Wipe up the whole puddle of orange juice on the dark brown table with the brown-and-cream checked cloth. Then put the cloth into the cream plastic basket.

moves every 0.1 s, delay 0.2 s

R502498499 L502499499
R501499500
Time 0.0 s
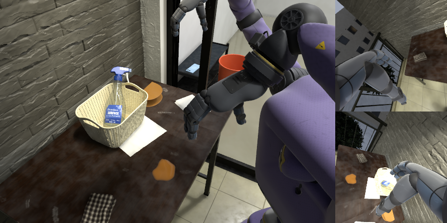C541 R518585449501600500404501471083t517489604i526592607m507592607e579593493 L524584338500600500596500528083t517511604i526408607m507408607e584562281

R499501502499501500500
R496506505498502500500
R493510509498504499500
R490515512497505499500e497514503
R487519513496506499500e497519504
R484525513495507498500e493524503
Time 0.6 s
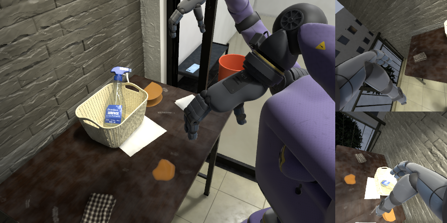C541 R516588452502600497403501475083t517489604i526592607m507592607e578598495 L524584338500600499596500528083t517511604i526408607m507408607e584562281

R481530512495507497500e490528502
R478535509495507497500e487531500
R476539504495506497500e484533498
R474542497495505496500e481534494
R473543490496504496500e478533490
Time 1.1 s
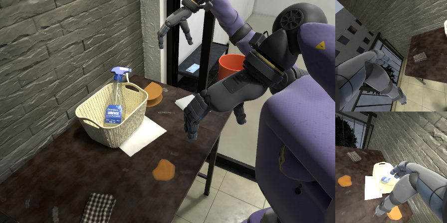C541 R505605458505599487401504487083t517489604i526592607m507592607e571614495 L524584338500600499596500528083t517511604i526408607m507408607e584562281

R472544481498503496500e475533486
R472542473499501497500e472529482
R473538464500499498500e470528478
R475534457502498499500
R477529450503497500500
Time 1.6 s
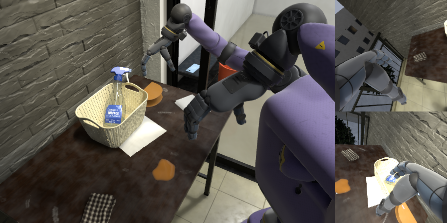C541 R490628449512598481401510491083t517489604i526592607m507592607e558630487 L524584338500600499596500528083t517511604i526408607m507408607e584562281

R480523447503496502500
R483518446504495503500e472513469
R487512446505494504500e473506469
R490507448505494505500e475503469
R493504451505494505500e478502470
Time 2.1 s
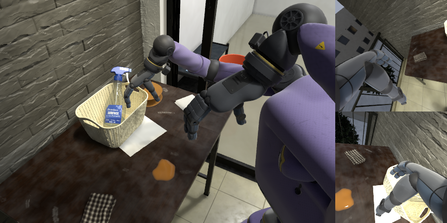C541 R478642422511599488402509485083t517489604i526592607m507592607e542638471 L524584338500600499596500528083t517511604i526408607m507408607e584562281

R495502455505495505500e481500472
R497500462504496505500e485499476
R499498470503496505500e489498481
R501498477503497504500e491498485
R501498484502498502500
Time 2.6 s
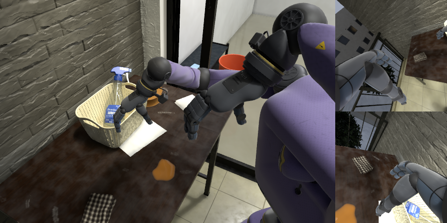C541 R474645399503600498403502476083t517489604i526592607m507592607e533638458 L524584338500600499596500528083t517511604i526408607m507408607e584561281

R501498492501499501500
hold
hold
hold
hold
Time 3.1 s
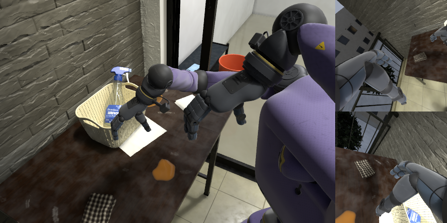C541 R474645393500600500404500473083t517489604i526592607m507592607e532637455 L524584338500600499596500528083t517511604i526408607m507408607e584562281

hold
hold
R502497499
R503497499
hold
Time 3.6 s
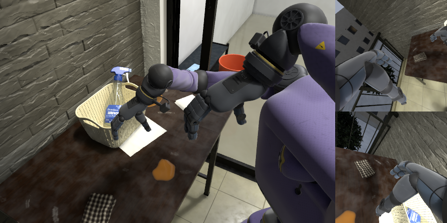C541 R474645394500600500404500473083t517489604i526592607m507592607e532637455 L524584338500600499596500528083t517511604i526408607m507408607e584562281

hold
hold
R498502496i500499500m500499500
R495507491i500499500m500499500
R489516483t500510503i500493502m500496501
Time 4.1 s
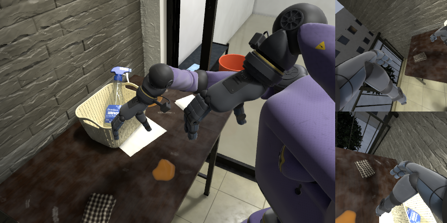C541 R474644393500600500404500473083t517489604i526592607m507592607e531638455 L524584338500600499596500528083t517511604i526408607m507408607e584562281

R483524476t500504501i500495500m500495500
R478530471i500498500m500499500
R475534467t500509502i500493500m500497500
R474535465t500503500i500497500m500497500
R475535465500501501500t500504500i500496500m500496500
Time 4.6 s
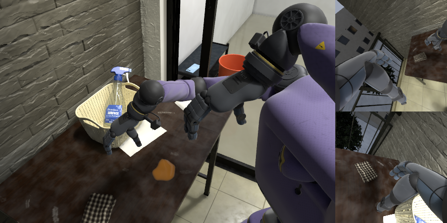C541 R465657382500600500404500473078t517494606i526587607m507587607e528642442 L524584338500600499596500528083t517511604i526408607m507408607e584562281

R475535465t500500499i500497500m500497500
R475534466t500501499i500496499m500496499
R477531469500500500500t500503499
R480527473t500504500i500496500m500496500
R486519480t500505500i500496500m500498500
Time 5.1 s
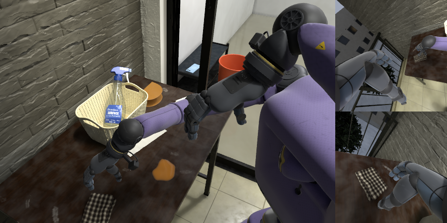C541 R451676364500600500403500474066t517500606i526581607m507581607e526644420 L524584338500600499596500528083t517511604i526408607m507408607e584562281

R493510489t500516500i500488499m500493500
R498503496t500507500i500495500m500498500
R500499499t500497500i500501500
Ri500503500
hold
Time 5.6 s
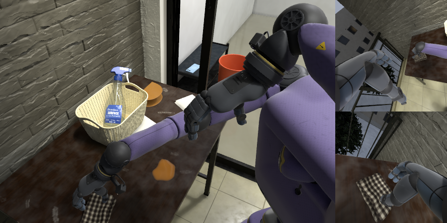C541 R445684357500600500403500475047t517511606i526574606m507574606e526642410 L524584338500600499596500528083t517511604i526408607m507408607e584562281

R502499500
R502503500
R502510501
R501519501
R501526501
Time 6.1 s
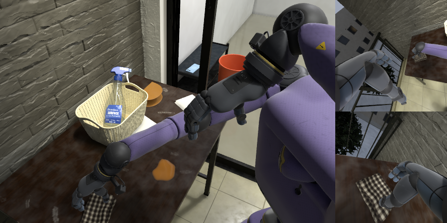C541 R445685356500600500403500475058t517503606i526577606m507577606e527643409 L524584338500600500596500528083t517511604i526408607m507408607e584562281

R502527500
R502523500t500504500i500495500m500495500
R502517500
R502511501t500504500i500495500m500495500
R504509502t500504500
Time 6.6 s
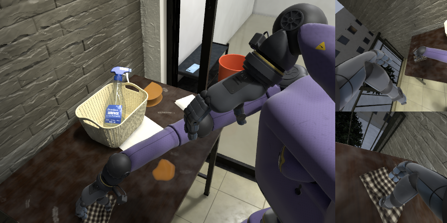C541 R444698356500600500403500475055t517505606i526575606m507575606e529646405 L524584338500600500596500528083t517511604i526408607m507408607e584562281

Rt501513499i500491499m500495500
Rt502527496i500481496m500489499
Rt503537490i500473493m500484498 L500499500
Rt502526492i500478494m500487498
Rt500510497i500486497m500493500
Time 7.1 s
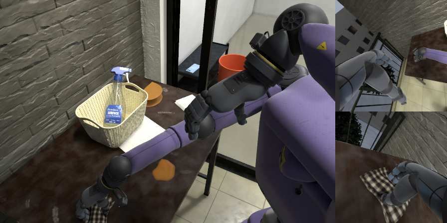C541 R444699356498600499403498475036t517517605i526568605m507568605e529646405 L524584338500600500596500528083t517511604i526408607m507408607e584562281

Rt499499501i500493500m500498502
Rt499497502i500496501m500500502
Rt499497501i500498501m500500502
Rt499497501
Rt499498501i500499501
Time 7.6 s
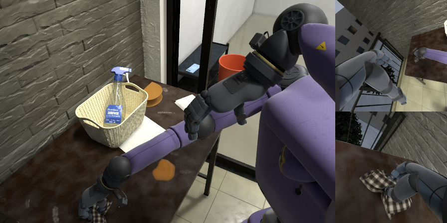C541 R444699356498600499403498475009t518530603i526554604m507554604e529646405 L524584338500600500596500528083t517511604i526408607m507408607e584562281

Rt499498501i500500501m500501502
Rt499498501
hold
Rt500499500i500501501
Rt500501500i500500501
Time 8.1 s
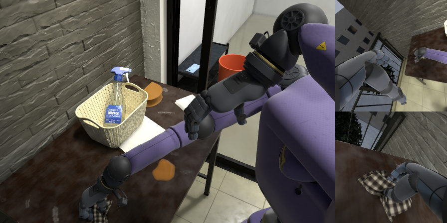C541 R444699356498600499403498475013t517525605i526554605m507554605e529646405 L524584338500600500596500528083t517511604i526408607m507408607e584562281

R504504503t501511497i500493498m500497500
R504502502t502523491i500485494m500493498
R504501502t504532484i500478489m500488496
Rt504530484
hold
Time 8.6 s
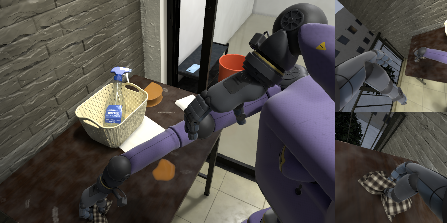C541 R444699356499600499403499475006t518530604i526551604m507551604e529645405 L524584338500600500596500528083t517511604i526408607m507408607e584562281

R504501502t504531484i500479489m500489496
hold
Rt504531483i500478488m500488495
Rt504532483
Rm500488495
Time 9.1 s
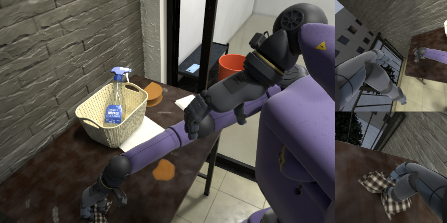C541 R444698356499600500403499475005t518530604i526550605m507550605e529646405 L524584338500600500596500528083t517511604i526408607m507408607e584562281

hold
Ri500477487m500487495
Rt504533482
hold
hold
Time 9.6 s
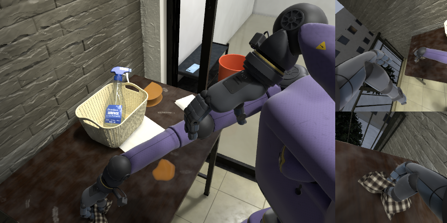C541 R444698356499600500403499475004t518530605i526550605m507550605e529646405 L524584338500600500596500528083t517511604i526408607m507408607e584562281

hold
hold
hold
R503498502m500487494
R503492502
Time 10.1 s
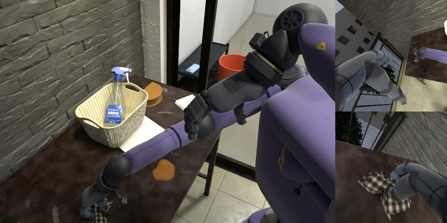C541 R444698356499600500403499475004t518530605i526549606m507549606e529646405 L524584338500600500596500528083t517511604i526408607m507408607e584562281

R504480503i500477486
R505468503
R512466509e496497525
R520471516e498504536
R526479522t504534481e502510541
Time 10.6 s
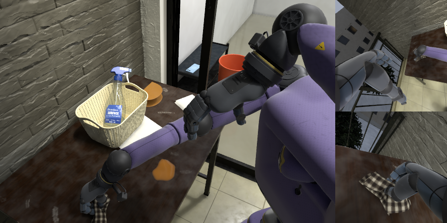C541 R446689357500600500403500475004t518530605i526549606m507549606e527645413 L524584338500600500596500528083t517511604i526408607m507408607e584561281

R532487526500500500500e507514544
R537495530
R540499533
R541500534
R540500533500501500500
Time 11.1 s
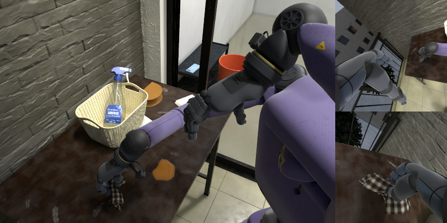C541 R462682371500600500403500474004t518530605i526549606m507549606e532653438 L524584338500600500596500528083t517511604i526408607m507408607e584561281

R540500533
R540499533500500500500e522499544
R540500533e523495543
R538506531e525494539
R534513527e525495534
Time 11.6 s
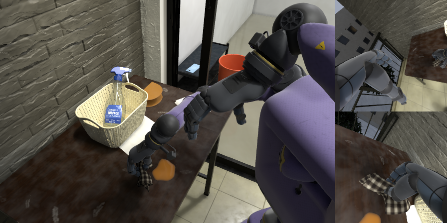C541 R483683389499600500403499475004t517530605i526549606m507549606e544654462 L524584338500600500596500528083t517511604i526408607m507408607e584562281

R524522518
R514530510
R506529504
R503522501
R503512501
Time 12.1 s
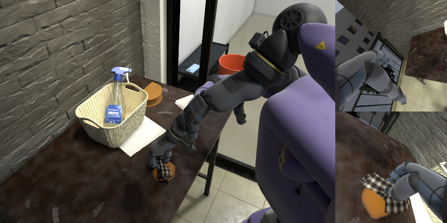C541 R496694399500600500403500475004t517530605i526549606m507549606e554655473 L524584338500600499596500528083t517511604i526408607m507408607e584562281

R504504502
R503502503
R501502504
R499502505
R497502504
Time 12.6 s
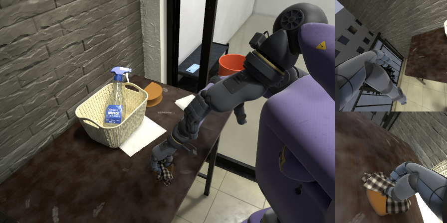C541 R497698400500600499403500475004t517530605i526549606m507549606e555655474 L524584338500600499596500528083t517511604i526408607m507408607e584562281

R496502501
R495502498
R495502496
R496501495
hold
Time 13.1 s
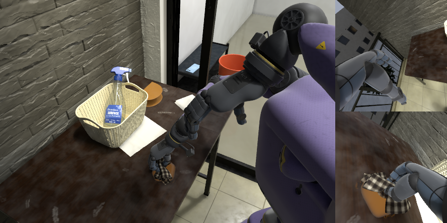C541 R495698401500600500403500475004t517529605i526549606m507549606e554655473 L524584338500600499596500528083t517511604i526408607m507408607e584562281

hold
R501501498
R501502493
R501501488
R507501488
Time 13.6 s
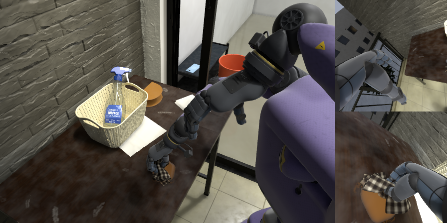C541 R494698400500600500403500475004t517530605i526549606m507549606e553656471 L524584338500600499596500528083t517511604i526408607m507408607e584562281

R513502491
R517502497
R518502504
R514502511
R509502515
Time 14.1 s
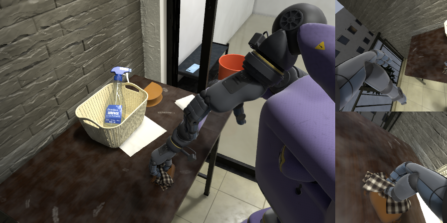C541 R498698396500600500403499475004t517530605i526549606m507549606e554657471 L524584338500600499596500528083t517511604i526408607m507408607e584562281

R502502518
R496502519
R488502515
R482501509
R482501499
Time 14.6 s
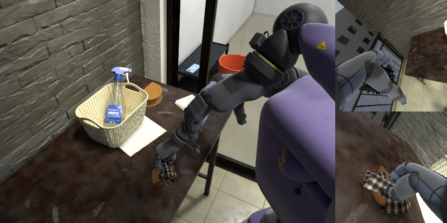C541 R499698404500600499403500475004t517530605i526549606m507549606e557653477 L524584338500600500596500528083t517511604i526408607m507408607e584562281

R486501490
R490501483e487508483
R493501481
R499501478
R506501477
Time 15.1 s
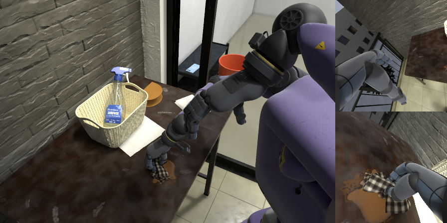C541 R491698401500600500403500475004t517530605i526549606m507549606e552656471 L524584338500600499596500528083t517511604i526408607m507408607e584562281

R516501482
R523501489
R526502498
R526502506
R520502515
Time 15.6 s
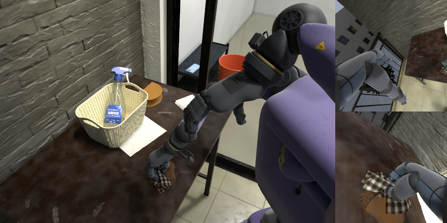C541 R497698393500600500403500475004t517530605i526549606m507549606e552659468 L524584338500600499596500528083t517511604i526408607m507408607e584562281

R513502522m500487494
R506502526
R499502528
R490502527
R481502523
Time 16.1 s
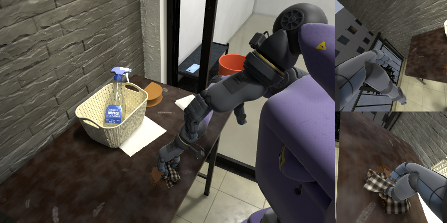C541 R503698402500600499403500475004t517530605i526549606m507549606e559653478 L524584338500600500596500528083t517511604i526408607m507408607e584562281

R474501510
R472501496
R477501484
R485501477
R491501473e484512476
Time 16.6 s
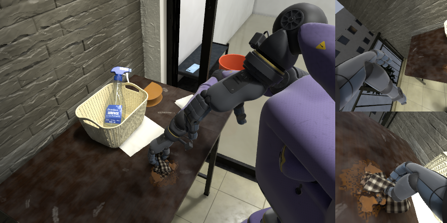C541 R492698407500600500403500475004t517529605i526549606m507549606e555653475 L524584338500600499596500528083t517511604i526408607m507408607e584562281

R495501471
R504501472
R514502473
R524501480
R530501489
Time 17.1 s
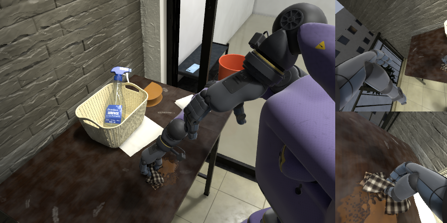C541 R489698394500600500403500475004t517530605i526549606m507549606e549659465 L524584338500600499596500528083t517511604i526408607m507408607e584562281

R533502500
R531502509
R523502519
R515502526
R507502530
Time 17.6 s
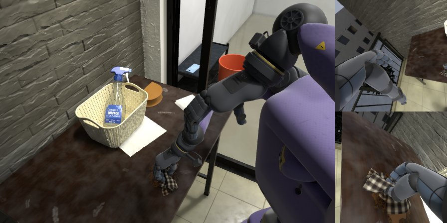C541 R503698392500600500403499475004t517530605i526549606m507549606e555659471 L524584338500600500596500528083t517511604i526408607m507408607e584562281

R501502530
R492502529
R484502527e503482513
R475501519
R471501510
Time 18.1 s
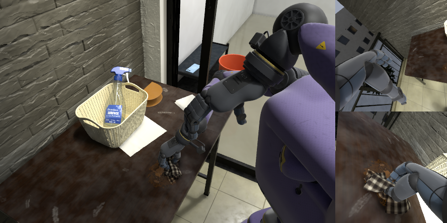C541 R503698407500600499403500475004t517529605i526549606m507549606e560649481 L524584338500600500596500528083t517511604i526408607m507408607e584562281

R480501503
R493501501
hold
hold
hold
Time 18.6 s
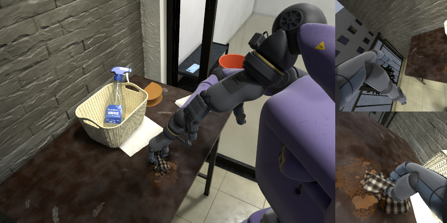C541 R493698411500600500403500475004t517529605i526549606m507549606e558649480 L524584338500600499596500528083t517511604i526408607m507408607e584562281

R493501490
R486501479
R486502474
R489501475
R494501473
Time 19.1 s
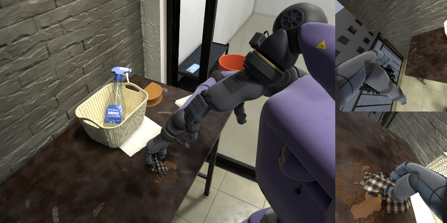C541 R490698407500600500403500475004t517529605i526549606m507549606e555652476 L524584338500600499596500528083t517511604i526408607m507408607e584562281

R500501471
R510501472
R520501476
R527502484
R531502493
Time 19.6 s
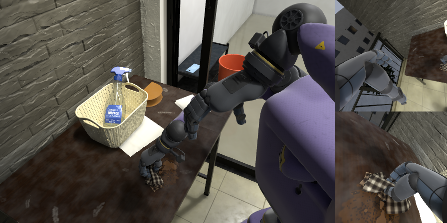C541 R488698393500600500403500475004t517529605i526549606m507549606e549659465 L524584338500600499596500528083t517511604i526408607m507408607e584562281

R531502502
R528502510
R522502519e512489521
R515502525
R508502527
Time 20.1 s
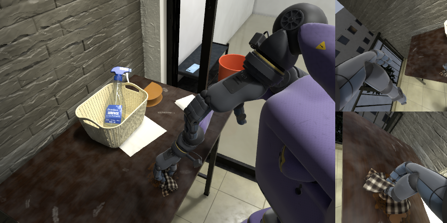C541 R503698392500600499403499475004t517530605i526549606m507549606e555659470 L524584338500600500596500528083t517511604i526408607m507408607e584562281

R502502527
R495502527
R488501526
R481501521
R476502514
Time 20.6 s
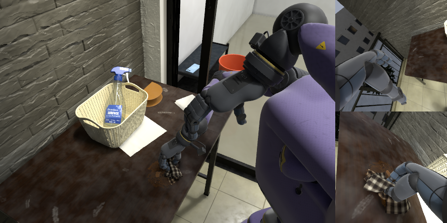C541 R504698405500600499403500475004t517529605i526549606m507549606e560650481 L524584338500600500596500528083t517511604i526408607m507408607e584562281

R474501498
R476501484
R483501476
R491501475
R498501474
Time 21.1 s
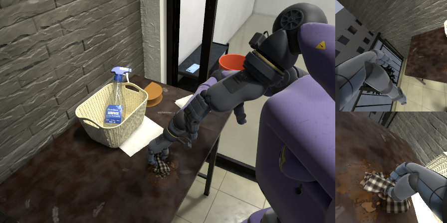C541 R491698406500600500403500475004t517529605i526549606m507549606e554653474 L524584338500600499596500528083t517511604i526408607m507408607e584562281

R504501475
R511501480
R518501486
R522502494e503501503
R522502501
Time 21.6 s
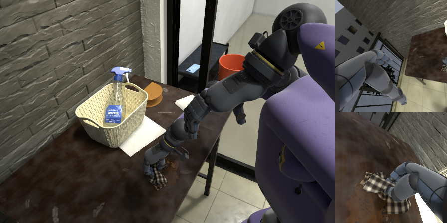C541 R492698395500600500403500475004t517529605i526549606m507549606e551658467 L524584338500600499596500528083t517511604i526408607m507408607e584562281

R517502509
R512502513
R507502514
R502501513
R497501511
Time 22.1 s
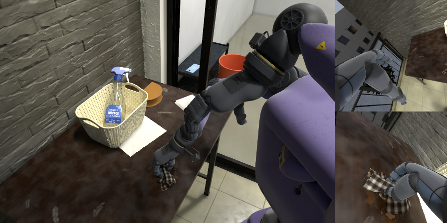C541 R500698397500600500403500475004t517529605i526549606m507549606e555656473 L524584338500600500596500528083t517511604i526408607m507408607e584562281

R495500510
R495492507
R496482505
R494469505i500477486
R492459506
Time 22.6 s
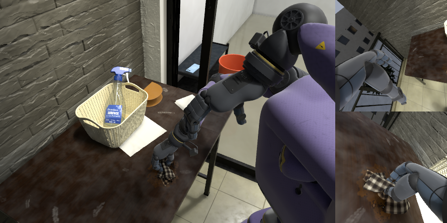C541 R498696402500600500403500475004t517530605i526549606m507549606e555652476 L524584338500600499596500528083t517511604i526408607m507408607e584562281

R488455509500501500500t504535481
R485455512
R482456514
R481458515
R483464513
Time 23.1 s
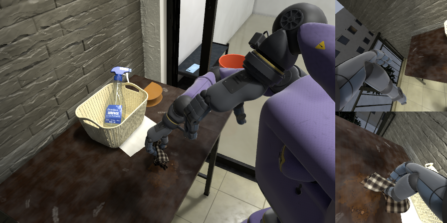C541 R491675407500600500403500476004t517530605i526549606m507549606e551644477 L524584338500600499596500528083t517511604i526408607m507408607e584562281

R486471511m500486494
R491479507
R496487504500501500500
R499493502
R500497500
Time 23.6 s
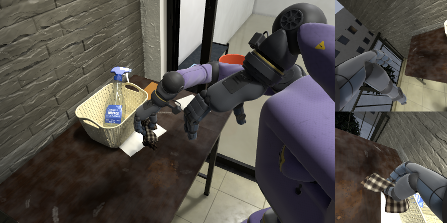C541 R483660413500600500403500476004t517530605i526549606m507549606e548639477 L524584338500600499596500528083t517511604i526408607m507408607e584562281

hold
hold
hold
hold
hold
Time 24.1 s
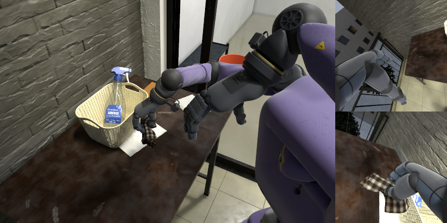C541 R482660413500600500403500477004t517530605i526549606m507549606e548639477 L524584338500600499596500528083t517511604i526408607m507408607e584562281

hold
hold
R505502499
R510507498
R518516496500499500500e509500508
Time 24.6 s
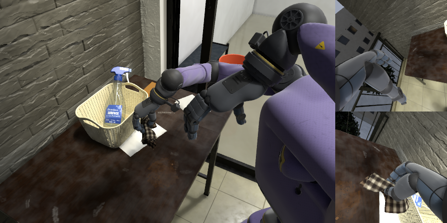C541 R482660413500600500403500477004t517530605i526549606m507549606e548639477 L524584338500600499596500528083t517511604i526408607m507408607e584562281

R526525493
R532532492
R533536492500499501500
R529539493
R522539495
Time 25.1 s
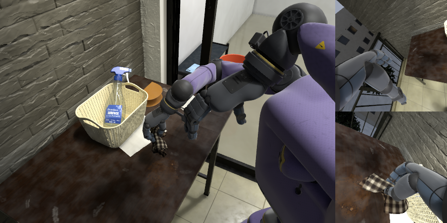C541 R495673411500600500403500476004t517530605i526549606m507549606e556641482 L524584338500600499596500528083t517511604i526408607m507408607e584562281

R515539496
R509536497
R504531499
R502524500
R504513503
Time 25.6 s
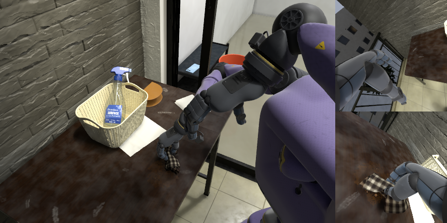C541 R503694409500600499403500475004t517530605i526549606m507549606e560647483 L524584338500600499596500528083t517511604i526408607m507408607e584562281

R508505506501500500500i500476485
R512503506
R515502502
R516502496
R514502489
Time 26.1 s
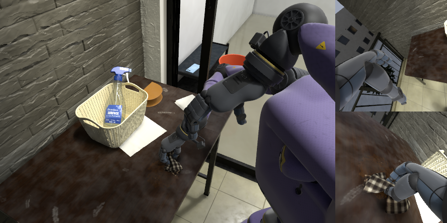C541 R506698410499600500403499475004t517530605i526549606m507549606e563646484 L524584338500600499596500528083t517511604i526408607m507408607e584562281

R509502485
R503502483
R497502485
R493502489
R491502495
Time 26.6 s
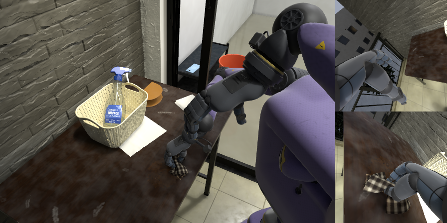C541 R510698404499600500403499475004t517529605i526549606m507549606e561652480 L524584338500600499596500528083t517511604i526408607m507408607e584562281

R491502502500500499500e495498498
R494502507
R499502510
R506502511
R511502509
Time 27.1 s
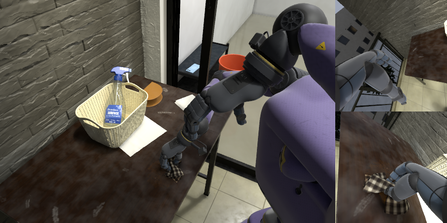C541 R505698404500600499403500475004t518529605i526548606m507549606e559651480 L524584338500600500596500528083t517511604i526408607m507408607e584562281

R514502503
R516502496
R514502490
R510502486
R503502483
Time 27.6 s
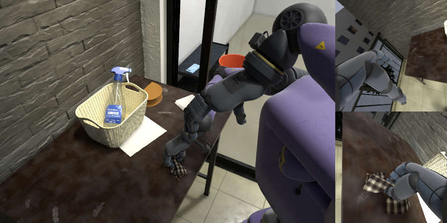C541 R510698405499600500403499475004t517529605i526549606m507549606e561650481 L524584338500600499596500528083t517511604i526408607m507408607e584562281

R495502482
R483502481
R472502482
R465502486
R464500491
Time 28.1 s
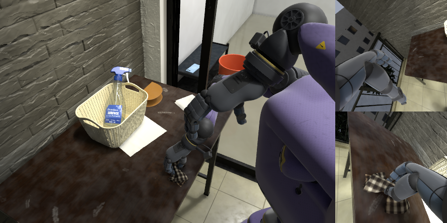C541 R507698396500600500403500475004t517529605i526548606m507548606e556658472 L524584338500600499596500528083t517511604i526408607m507408607e584562281

R475492497
R488482501
R494469505e491486503
R493459509e490481505
R489455512500501500500e490480505
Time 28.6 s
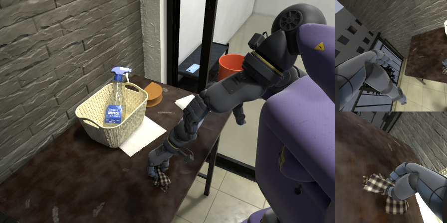C541 R493694394500600500403500475004t517529605i526549606m507549606e550656468 L524584338501600499596500528083t517511604i526408607m507408607e584562281

R485454515
R483455518
R483459519
R483461518
R484464516500501500500
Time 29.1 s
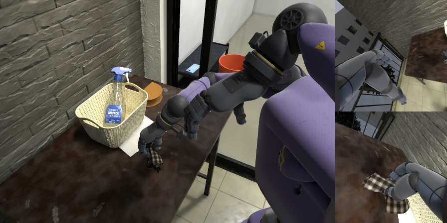C541 R485671402500600500403500476004t517529605i526549606m507549606e545646471 L524584338500600499596500528083t517511604i526408607m507408607e584562281

R491477510
R498492503500500500500
hold
hold
hold
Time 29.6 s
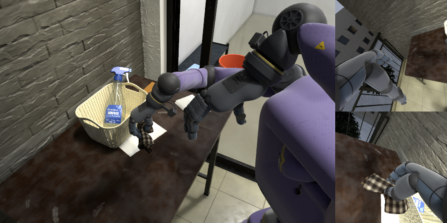C541 R480660407500600500403500476004t517529605i526549606m507549606e543642471 L524584338500600499596500528083t517511604i526408607m507408607e584562281

hold
hold
hold
hold
hold
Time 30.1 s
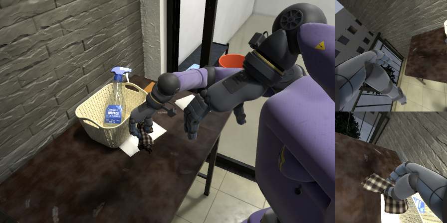C541 R480660407500600500403500476004t517529605i526549606m507549606e543642471 L524584338500600499596500528083t517511604i526408607m507408607e584562281

hold
hold
hold
hold
hold
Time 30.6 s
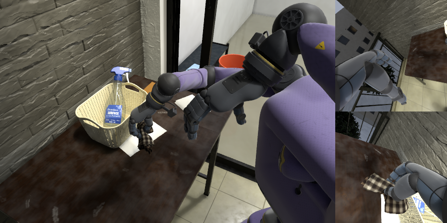C541 R480660407500600500403500476004t517529605i526549606m507549606e543642471 L524584338500600499596500528083t517511604i526408607m507408607e584562281

hold
hold
R499494502
R495488505
R489479511
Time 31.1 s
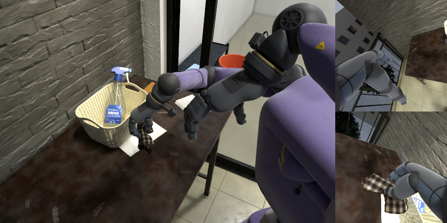C541 R480660407500600500403500476004t517529605i526549606m507549606e543641471 L524584338500600499596500528083t517511604i526408607m507408607e584562281

R484471516
R481464521
R477460524
R473462528500501500500
R470469531
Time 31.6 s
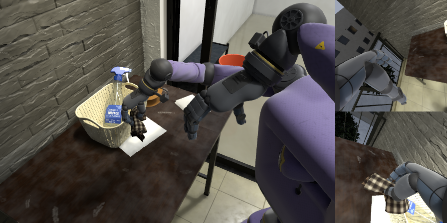C541 R471646416500600500403500476004t517529605i526549606m507549606e540635469 L524584338500600499596500528083t517511604i526408607m507408607e584562281

R466480534500500500500
R465492536
R466509534
R472525529
R482540518
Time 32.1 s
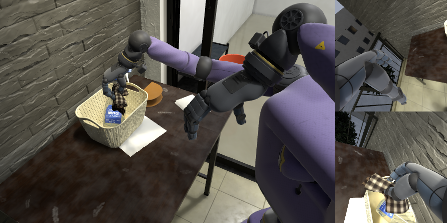C541 R453636434500600500403500477004t517529605i526549606m507549606e534628464 L524584338500600499596500528083t517511604i526408607m507408607e584562281

R493549508501501500500
R499551502e508520504
R501549500
R501547500
R501545499
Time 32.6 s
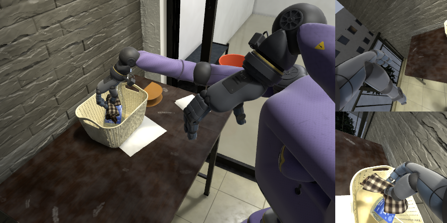C541 R445660441500600500402501478004t517529605i526549606m507549606e537637465 L524584338500600499596500528083t517511604i526408607m507408607e584562281

R502542499
R502537499
R502527499
R501516499
R501506499
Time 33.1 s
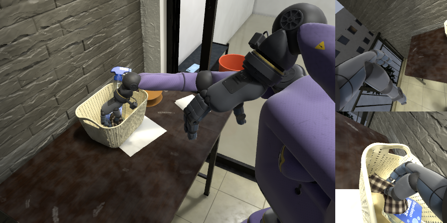C541 R445683441500600500402500478004t517529605i526549606m507549606e540645464 L524584338500600499596500528083t517511604i526408607m507408607e584562281

hold
hold
hold
hold
hold
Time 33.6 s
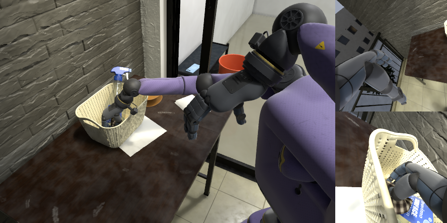C541 R445686441500600500402500478004t517529605i526549606m507549606e540646463 L524584338500600499596500528083t517511604i526408607m507408607e584562281

R502497500
hold
hold
hold
hold
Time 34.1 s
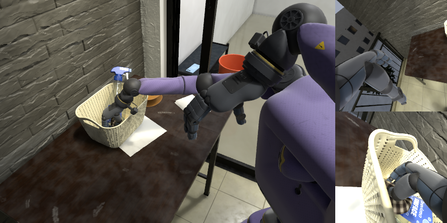C541 R445686441500600500402500478004t517529605i526549606m507549606e540646464 L524584338500600499596500528083t517511604i526408607m507408607e584562281

Rt504532484i500480488m500489495
Rt501514495i500495496m500502499
Rt500490500i500514500m500516500
Rt499481500i500521500m500517500
Rt499478500i500521500m500520500
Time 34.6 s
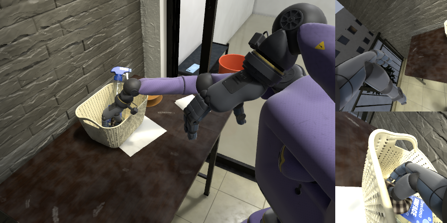C541 R446686441500600500402500478006t518529605i526551606m507551606e540646464 L524584338500600499596500528083t517511604i526408607m507408607e584562281

Rt499485500i500511500m500511500
Rt500495500i500504500m500504500
hold
R501494499
R501489499
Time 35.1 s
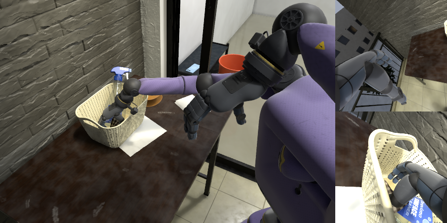C541 R446686441500600500402500478046t516509605i526571606m507571606e540646464 L524584338500600499596500528083t517511604i526408607m507408607e584562281

R501478499
R502466500t500499500
R502454500i500501500m500501500
R502446500
R502443499t500498500i500502500m500502500
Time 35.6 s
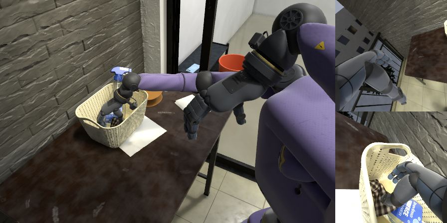C541 R446676441500600500402500478045t517510605i526570606m507570606e539641465 L524584338500600499596500528083t517511604i526408607m507408607e584562281

R502442499
R504442498t500495500i500505500m500505500e491474495
R509443496
R514447494t500489500i500511500m500511500
R517455492t500487500i500513500m500513500
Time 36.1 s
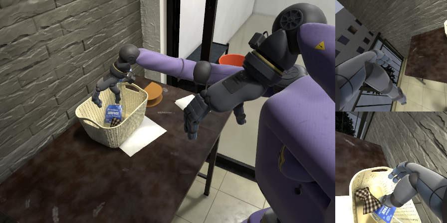C541 R446646440500600500402500478052t517507605i526574606m507574606e534629464 L524584338500600499596500528083t517511604i526408607m507408607e584562281

R516466493t500491500i500509500m500509500
R513477495t500491498i500510500m500510500
R509487496
hold
hold
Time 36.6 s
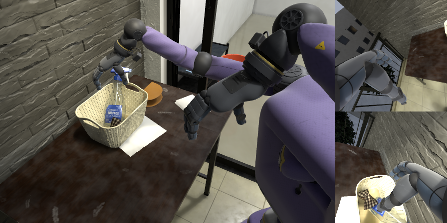C541 R453628437500600501402500478081t517493605i526589607m507589607e534623464 L524584338500600499596500528083t517511604i526408607m507408607e584562281

hold
Rt500499500
hold
hold
hold
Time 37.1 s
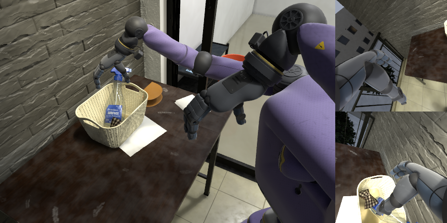C541 R453627437500600500402500478083t517489604i526592607m507592607e534623464 L524584338500600499596500528083t517511604i526408607m507408607e584562281

hold
hold
hold
hold
hold
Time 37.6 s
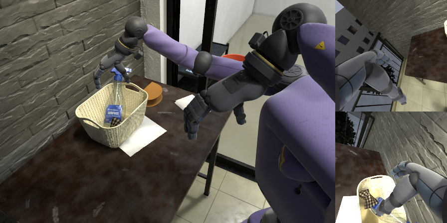C541 R453627437500600500402500478083t517489604i526592607m507592607e534623464 L524584338500600499596500528083t517511604i526408607m507408607e584562281

hold
hold
hold
hold
hold
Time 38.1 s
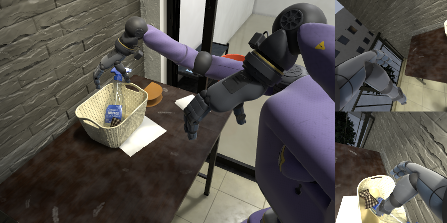C541 R453627437500600500402500478083t517489604i526592607m507592607e534623464 L524584338500600499596500528083t517511604i526408607m507408607e584562281

hold
hold
hold
hold
hold
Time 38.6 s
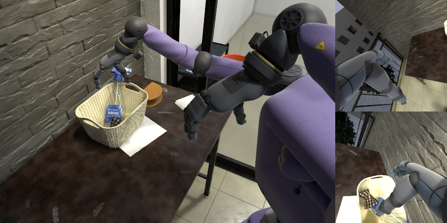C541 R453627437500600500402500478083t517489604i526592607m507592607e534623464 L524584338500600499596500528083t517511604i526408607m507408607e584562281

hold
hold
hold
hold
hold
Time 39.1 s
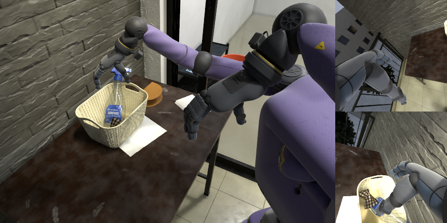C541 R453627437500600500402500478083t517489604i526592607m507592607e534623464 L524584338500600499596500528083t517511604i526408607m507408607e584562281

done
